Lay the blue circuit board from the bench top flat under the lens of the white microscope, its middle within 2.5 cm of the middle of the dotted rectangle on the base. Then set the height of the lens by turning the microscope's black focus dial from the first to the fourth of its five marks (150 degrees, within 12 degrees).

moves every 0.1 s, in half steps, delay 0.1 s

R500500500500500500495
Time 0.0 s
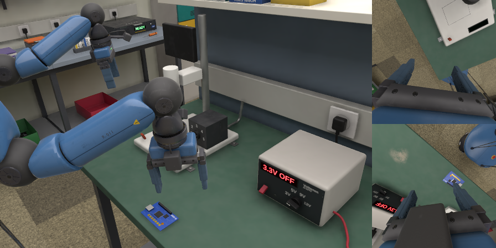C529 R487619395508599507400507505094e408587383 L426599520510599504507503400094e355570483

R497502502497498500500
R494506505493494498491
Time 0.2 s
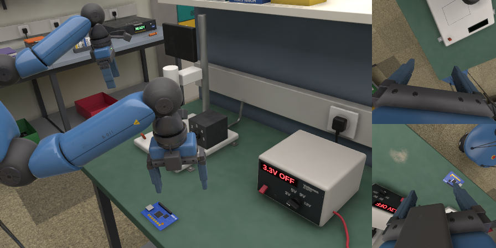C529 R487619395508599507400507505094e408587383 L426599520510599504507503400094e355570483

R487516509485488496500
R479526515475482493493
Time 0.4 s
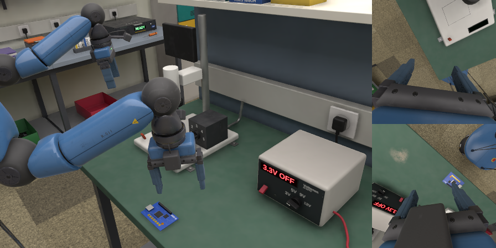C529 R486620396509600503400509501085e407587383 L426599520510599504507503400094e355570483

R472538523466474490500
R466548528457466489495
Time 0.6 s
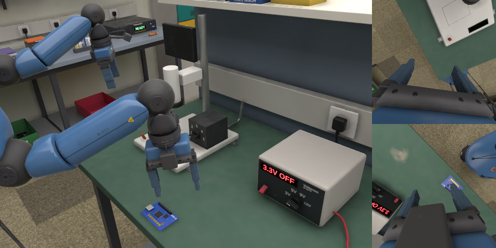C529 R484624398512599493401511492081e404588385 L426599520510599504507503400094e355570483

R462554530451462487500
R465556530448460486500
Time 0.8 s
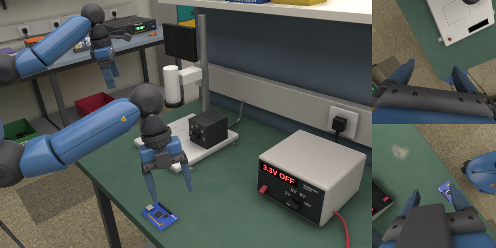C529 R480630401518596478404513476076e398590386 L426599520510599504507503400094e355570483

R465560530448460486500
R470560530448460486500
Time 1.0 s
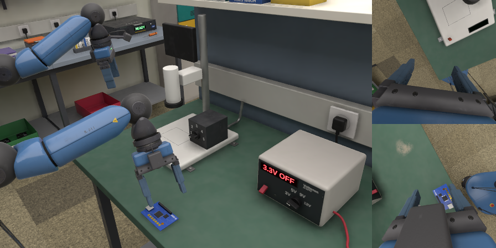C529 R476636405527588462409511459076e392590386 L426599520510599504507503400094e355570483

R473556527455464489500
R478550524467472492500
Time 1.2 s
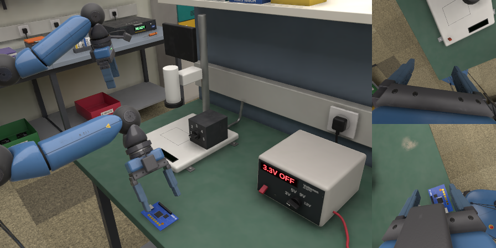C529 R473643408538578451417505444076e389591386 L426599520510599504507503400094e355570483

R485540516481484494500
R490526510490494497500
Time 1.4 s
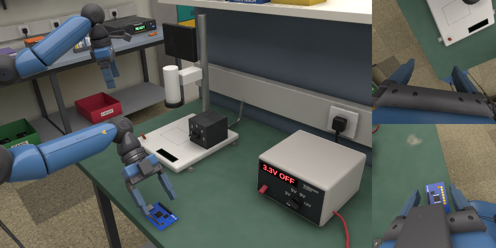C529 R470648410545571446423501437076e388591387 L426599520510599504507503400094e355570483

R494514505497498500500
hold
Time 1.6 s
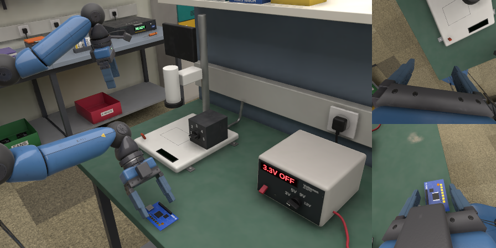C529 R470650411547569445424500435076e388591388 L426599520510599504507503400094e355570483

hold
R500500500
R500506500
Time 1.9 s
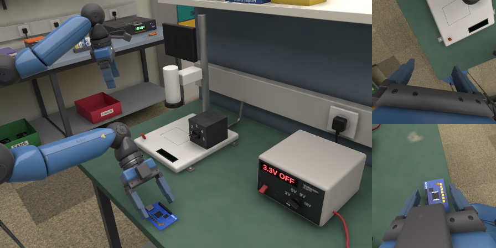C529 R470651411547569445424500435076e388591388 L426599520510599504507503400094e355570483

R502512499
R500514497
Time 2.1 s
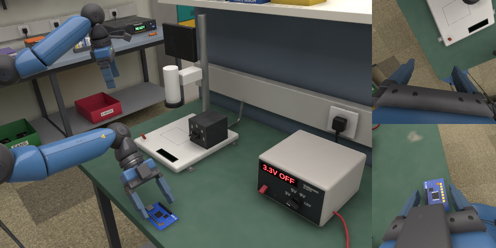C529 R469651411547569445424500435076e388591388 L426599520510599504507503400094e355570483

R500514497
R499512498
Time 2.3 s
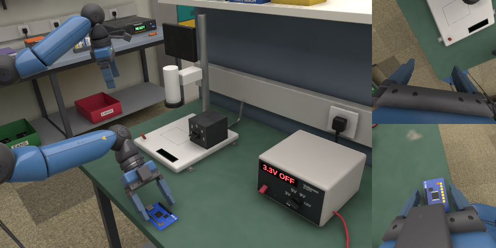C529 R470653411547569445424500435076e389591388 L426599520510599504507503400094e355570483

R500510500
R500508500
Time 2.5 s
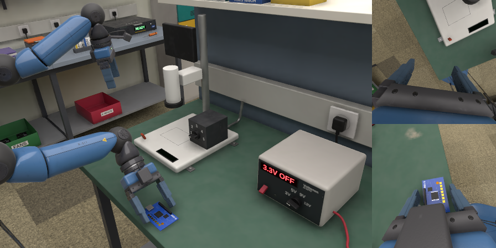C529 R470655411547569445424500435076e389591388 L426599520510599504507503400094e355570483

R500508500
hold
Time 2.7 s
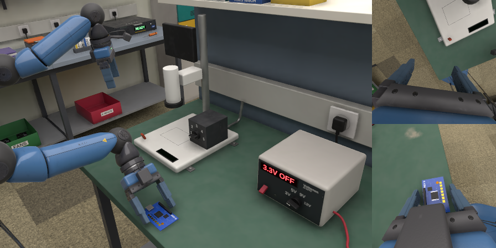C529 R470655411547569445424500435076e389590389 L426599520510599504507503400094e355570483

R500508500501500502479
hold
hold
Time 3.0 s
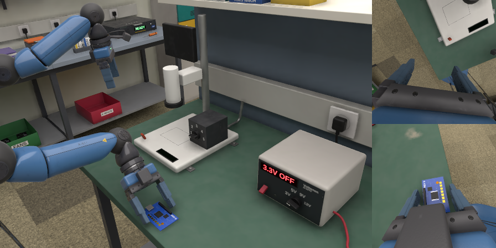C529 R470655411547569445424500435076e389590389 L426599520510599504507503400094e355570483

hold
hold
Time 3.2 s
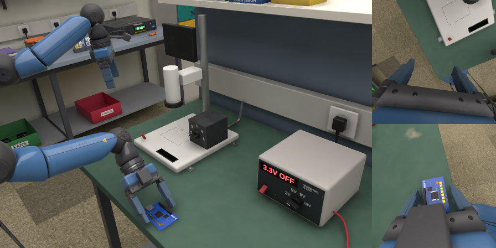C529 R470655411547569445424500435075e389590389 L426599520510599504507503400094e355570483

hold
hold
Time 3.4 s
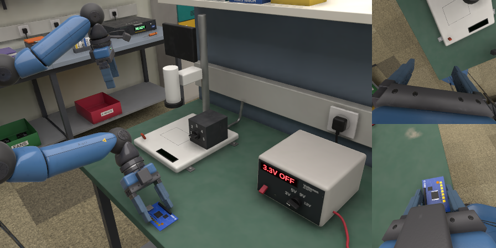C529 R469655411547569445424500435061e389590389 L426599520510599504507503400094e355570483

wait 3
R499496506
R496484515501498502500
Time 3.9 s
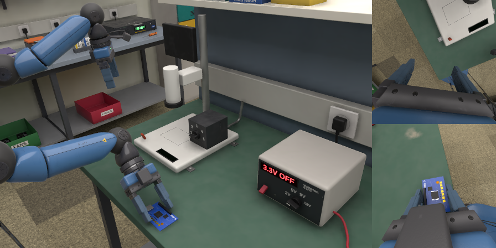C529 R469655411547569445424500435061e389591389 L426599520510599504507503400094e355570483

R492470530500492500500
R487462547500484500500
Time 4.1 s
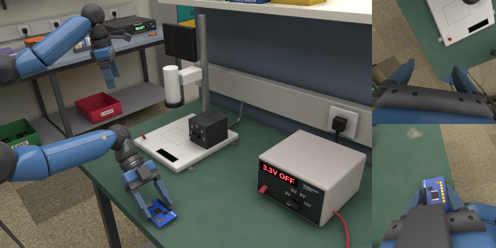C529 R469653414547570446425500434061e389591389 L426599520510599504507503400094e355570483

R485458571500468500500
R482460590500456500500
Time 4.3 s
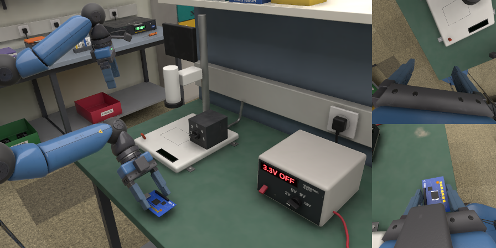C529 R468648420551570450430500428061e388591388 L426599520510599504507503400094e355570483

R478468603500450500500
R479476610500446500500
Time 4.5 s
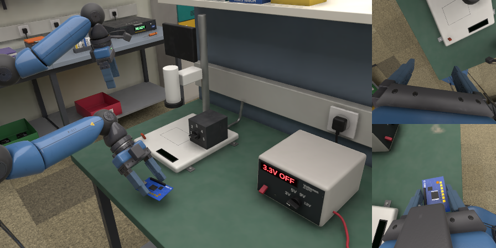C529 R465644431560569460445500417061e387591388 L426599520510599504507503400094e355570483

R480482611500446500500
R479486614502446499500
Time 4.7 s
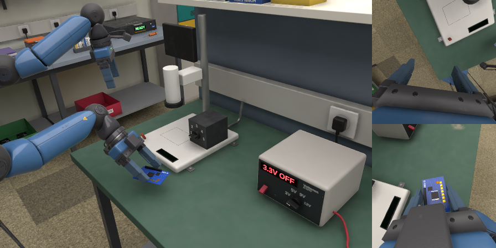C529 R463641443567569473463499407061e386591389 L426599520510599504507503400094e355570483

R483490616502446499500
R489492617501446502500
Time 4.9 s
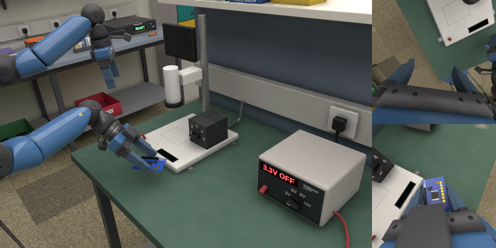C529 R461640456571569487483500401061e386591390 L426599520510599504507503400094e355570483

R497496618501446502500
R509500617500444500500
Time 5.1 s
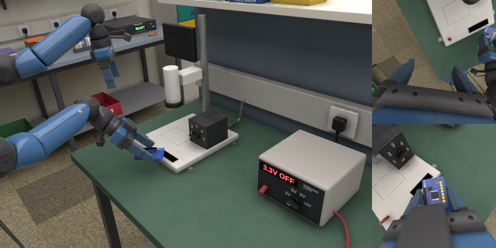C529 R460639469572569502503500400061e387590393 L426599520510599504507503400094e355570483

R527506612500444500500
R544512604501446502500
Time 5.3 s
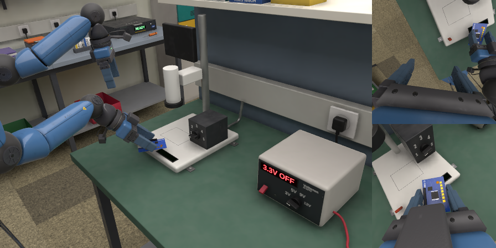C529 R461640481570569517524499403061e388589397 L426599520510599504507503400094e355570483

R552518598501446502500
R554522587501450502500
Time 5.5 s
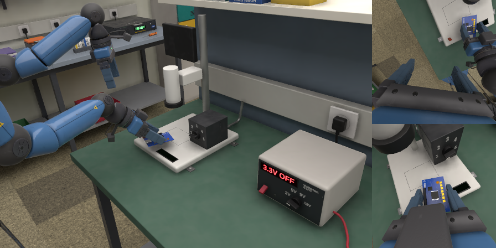C529 R466641493565570531544499410061e392588403 L426599520510599504507503400094e355570483

R552522568503464500500
R544520550502478499500
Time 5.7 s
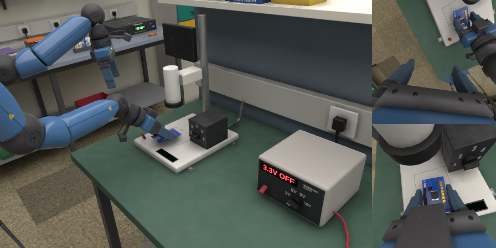C529 R472644502558570542559500419061e397585409 L426599520510599504507503400094e355570483

R530516530500488500500
R519510516
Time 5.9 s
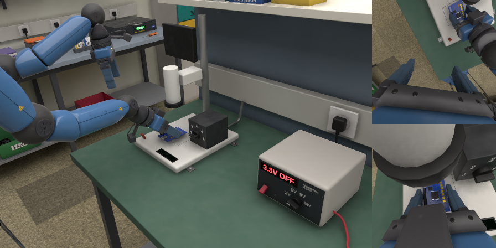C529 R476646507556569546564500423061e402582414 L426599520510599504507503400094e355570483

R509504506
hold
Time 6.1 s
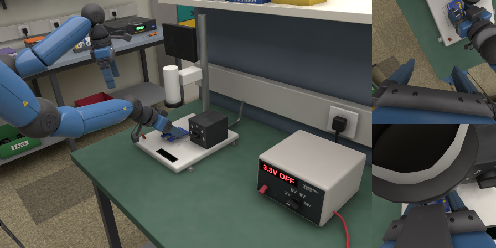C529 R478647509555570546565500424061e405580417 L426599520510599504507503400094e355570483

L499498498
hold
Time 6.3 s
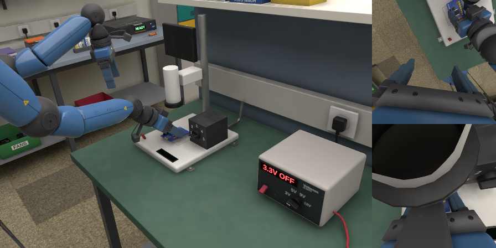C529 R478647509555570546565500424061e405580418 L426599520510599504507503400094e355570483

hold
R502504499
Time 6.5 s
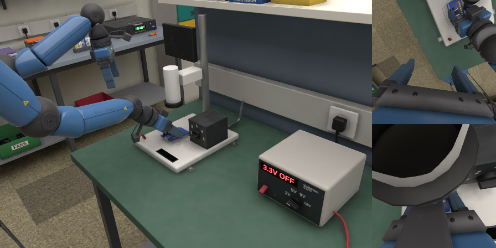C529 R478647508555570546565500424061e405580418 L426599520510599504507503400094e355570483

R500508500
R500508500
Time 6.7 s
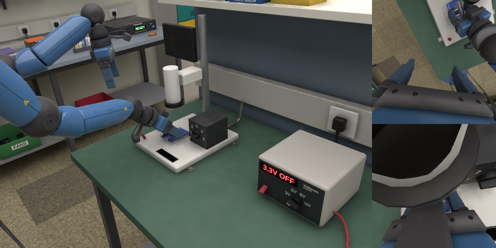C529 R478648508555570546565500424061e405580418 L426599520510599504507503400094e355570483

R500506500500500500513
hold
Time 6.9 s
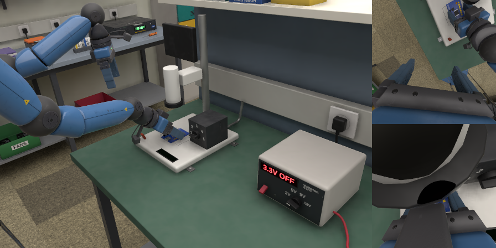C529 R478649509555569547565500424061e406579418 L426599520510599504507503400094e355570483

hold
hold
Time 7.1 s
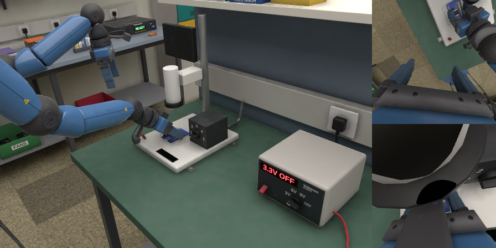C529 R478649509555569547565500424061e406579419 L426599520510599504507503400094e355570483

hold
R500504497500500500500
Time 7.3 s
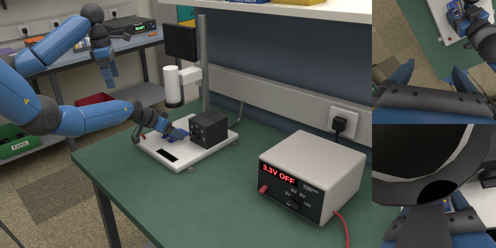C529 R478649509555569547565500424074e406579419 L426599520510599504507503400094e355570483

hold
hold
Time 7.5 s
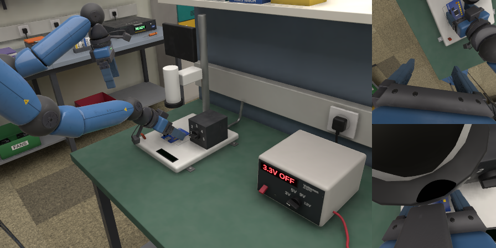C529 R478649509555569547565500424074e406579418 L426599520510599504507503400094e355570483

hold
R498494497
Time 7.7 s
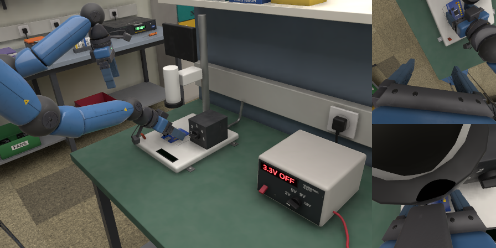C529 R478649509555569547565500424074e406579418 L426599520510599504507503400094e355570482

R494484492
R491470484495494494500
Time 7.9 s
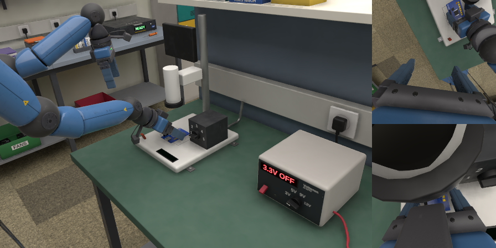C529 R478648508555569547565500424074e405580418 L426599520510599504507503400094e355570482

R488462474487488485490
R489462461473478470500
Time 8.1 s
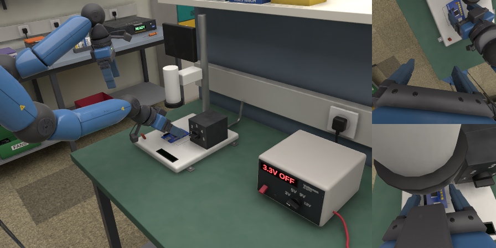C529 R477644506556569546567495426074e403582415 L426599520510599504507503400094e355570483

R495466452461468457480
R501474447455464451500
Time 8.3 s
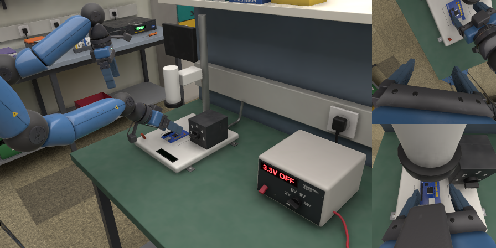C529 R476640501560567544572478435074e400584410 L426599520510599504507503400094e355570483

R506482446453462450475
R508488447453462450500
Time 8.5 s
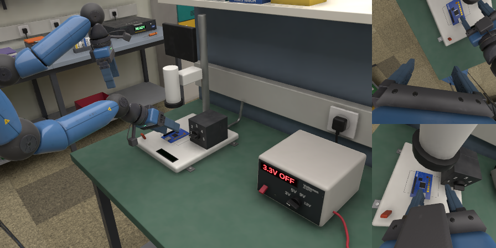C529 R476637495566562541574453451048e397586405 L426599520510599504507503400094e355570483

R513492446456462450490
R517494448455462449500
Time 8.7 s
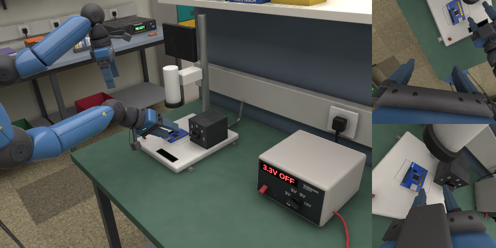C529 R477636490572556541569433472038e394588400 L426599520510599504507503400094e355570483

R523498454453462450490
R533506471455462451500
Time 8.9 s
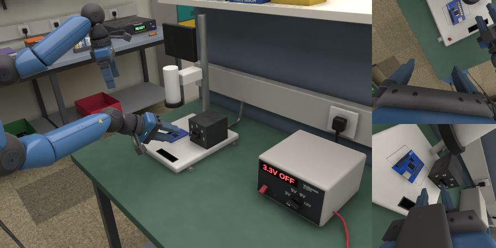C529 R479636484576549543557418495028e391590395 L426599520510599504507503400094e355570483

R543516488459464453500
R546516506467472462500
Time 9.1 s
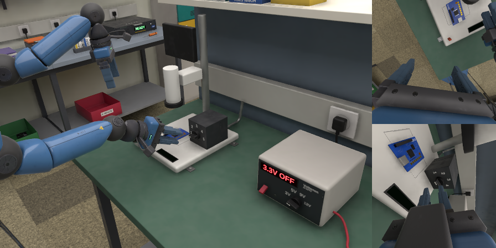C529 R483637481578543546540410517024e391590393 L426599520510599504507503400094e355570483

R543514518477482475500
R534508520489492488500
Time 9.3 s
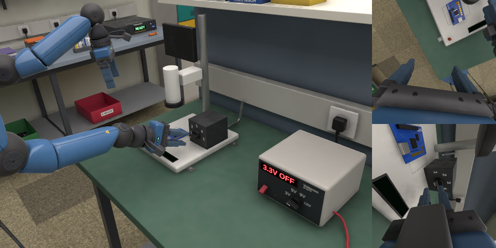C529 R488639482578538549525408531024e393589395 L426599520510599504507503400094e355570483

R523504515498498497500
R514502509
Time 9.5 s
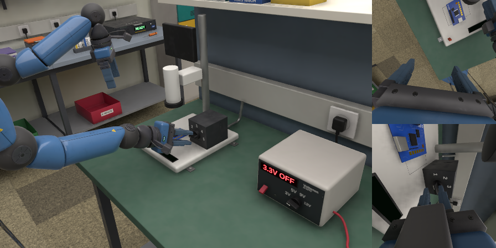C529 R492640485578537550522409534024e397588398 L426599520510599504507503400094e355570483

R509500509500500500476
hold
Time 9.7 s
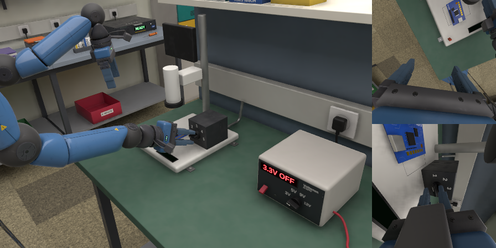C529 R493640486578537550522409534024e399587400 L426599520510599504507503400094e355570483

R501498502
hold
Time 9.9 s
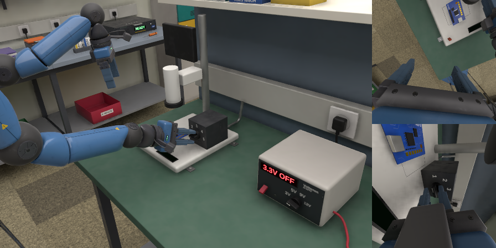C529 R493640486578537550522409534024e399587401 L426599520510599504507503400094e355570483

hold
hold
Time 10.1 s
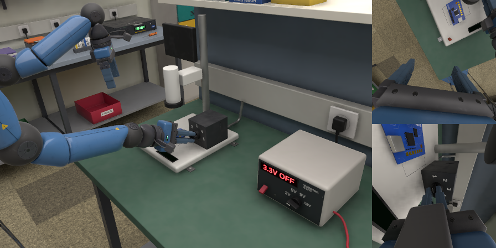C529 R493640486578537550522409534013e399587401 L426599520510599504507503400094e355570483

hold
hold
R502498499509504506500
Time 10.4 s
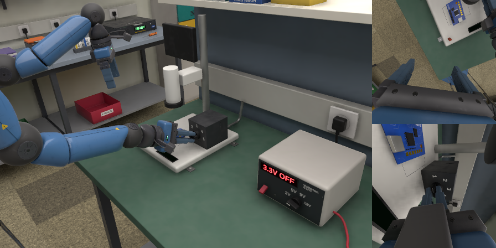C529 R493640486578537550522409534013e399587401 L426599520510599504507503400094e355570483

R502498499519510513500
R502498499535518524500
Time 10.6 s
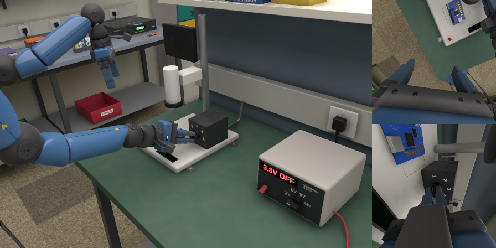C529 R493640486578537550523408532013e399587401 L426599520510599504507503400094e355570483

R503500500548524532500
R503500500561532540500
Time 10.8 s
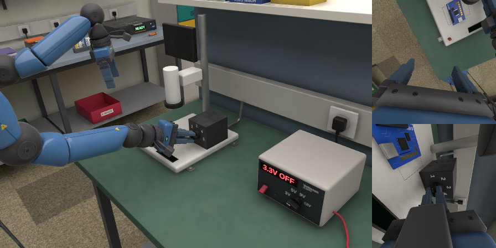C529 R493640486578537550533407518013e399587401 L426599520510599504507503400094e355570483

R504502502571536547500
R505502504578538549500
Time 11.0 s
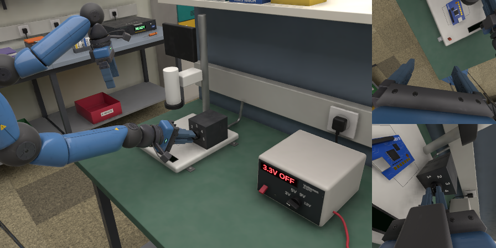C529 R493640486578537550546412493012e399587401 L426599520510599504507503400094e355570482

R505502504580540553500
R506502505582540554500
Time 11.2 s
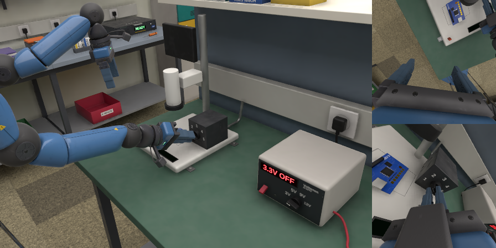C529 R493640485579537550558428462012e399587401 L426599520510599504507503400094e355570482

R506502505583540553500
R506502505580538553500
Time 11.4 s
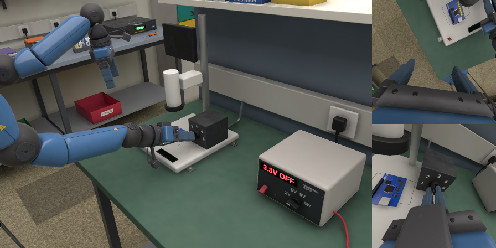C529 R493640485579537549562457434010e399587401 L426599520510599504507503400094e355570482

R505502504580538553500
R505502504575536549500
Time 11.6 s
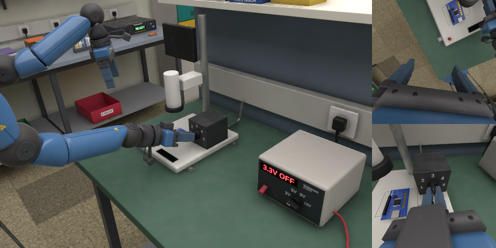C529 R493640485578537550556492418011e399587401 L426599520510599504507503400094e355570483

R505502504569534544500
R504502505561532540500
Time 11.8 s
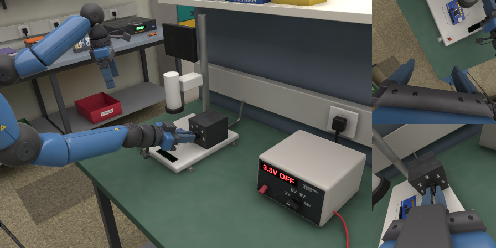C529 R493640485578537550543526414012e399587401 L426599520510599504507503400094e355570483

R502502503552526534500
R502502503540520528500
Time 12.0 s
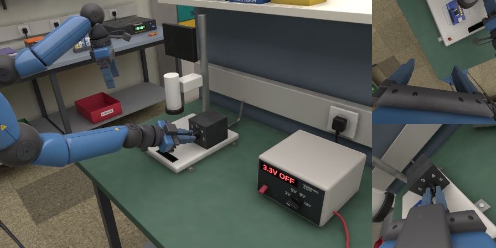C529 R493640486578537550528551419013e399587401 L426599520510599504507503400094e355570483

R502502503530514520511
R501500504515508511500
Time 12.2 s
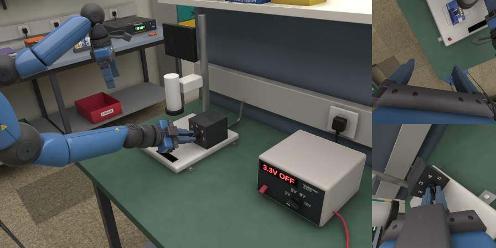C529 R494640486578537550516566427013e399587401 L426599520510599504507503400094e355570483

R500500503
hold
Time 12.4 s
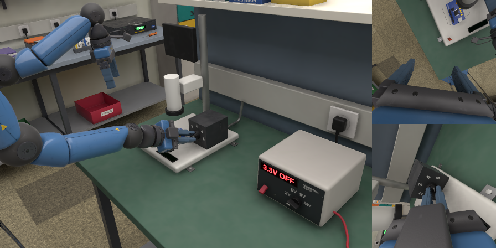C529 R494640486578537550511572431013e399587401 L426599520510599504507503400094e355570483

hold
hold
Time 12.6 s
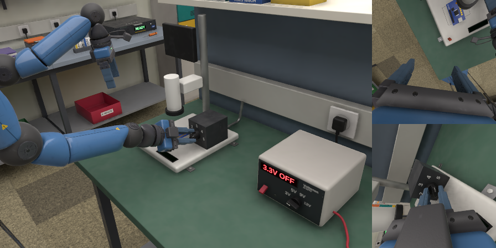C529 R494640486578537550510572431024e399587401 L426599520510599504507503400094e355570483

hold
hold
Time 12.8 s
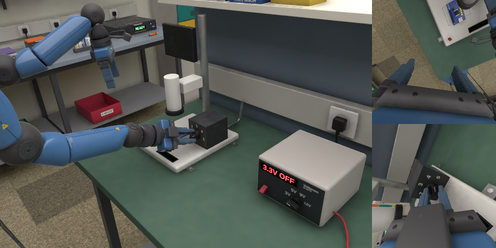C529 R494640486578537550510572431024e399587401 L426599520510599504507503400094e355570483

R500500500
R500500500
R495498496
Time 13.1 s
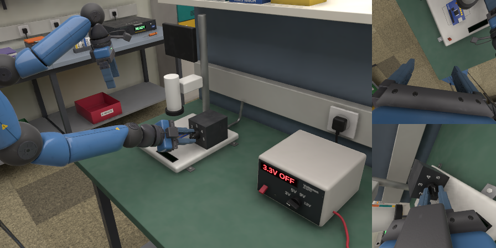C529 R494640486578537550510572431024e399587401 L426599520510599504507503400094e355570483

R489496491500500500512
R479492481
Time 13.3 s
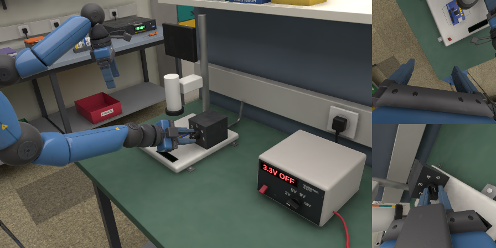C529 R493640486578537550510572431024e399587401 L426599520510599504507503400094e355570482

R470488472500500500523
R460480465
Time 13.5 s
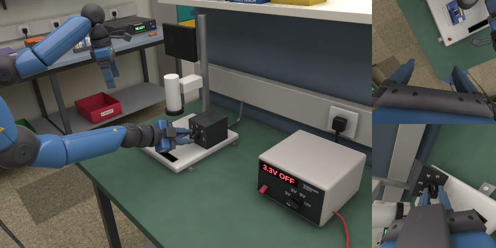C529 R491639484578537550510572431024e397588398 L426599520510599504507503400094e355570483

R456472463500500500535
R461472467
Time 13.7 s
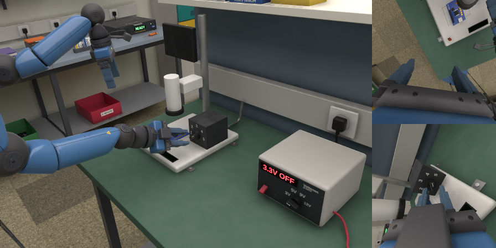C529 R487637480578538550510572431036e392590393 L426599520510599504507503400094e355570483

R471474474500500500520
R481482484
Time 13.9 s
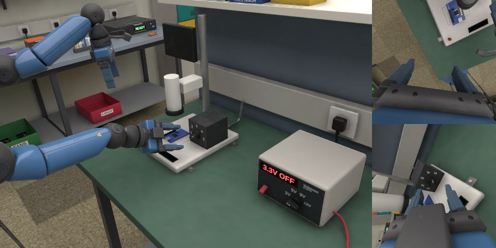C529 R482634476578538550510571431059e387591388 L426599520510599504507503400094e355570483

R490488490
hold
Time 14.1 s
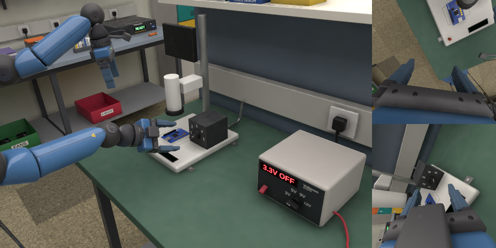C529 R480632474578538550510571431070e385591385 L426599520510599504507503400094e355570483

hold
hold
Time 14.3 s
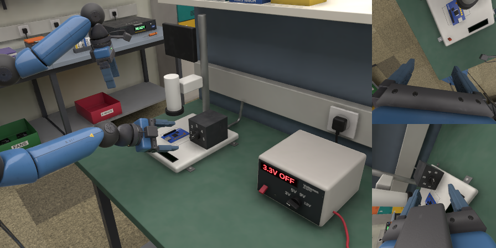C529 R479631474578538550509571431070e384591384 L426599520510599504507503400094e355570483

hold
hold
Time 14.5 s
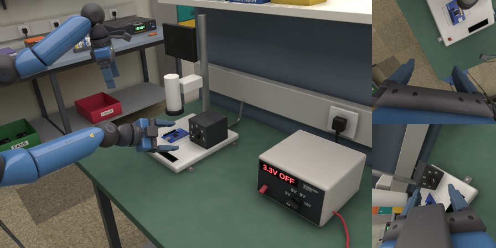C529 R479631474578538550509572431070e384591384 L426599520510599504507503400094e355570483

hold
hold
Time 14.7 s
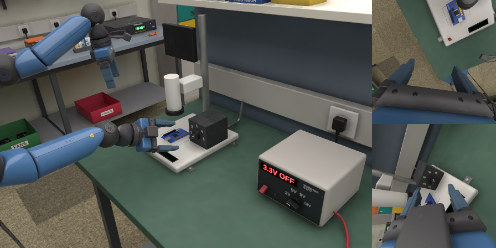C529 R479631474578538550509572431070e384591384 L426599520510599504507503400094e355570483

hold
hold
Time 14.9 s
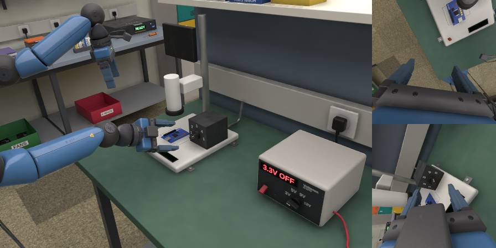C529 R479631474578538550510572431070e384591384 L426599520510599504507503400094e355570483

done
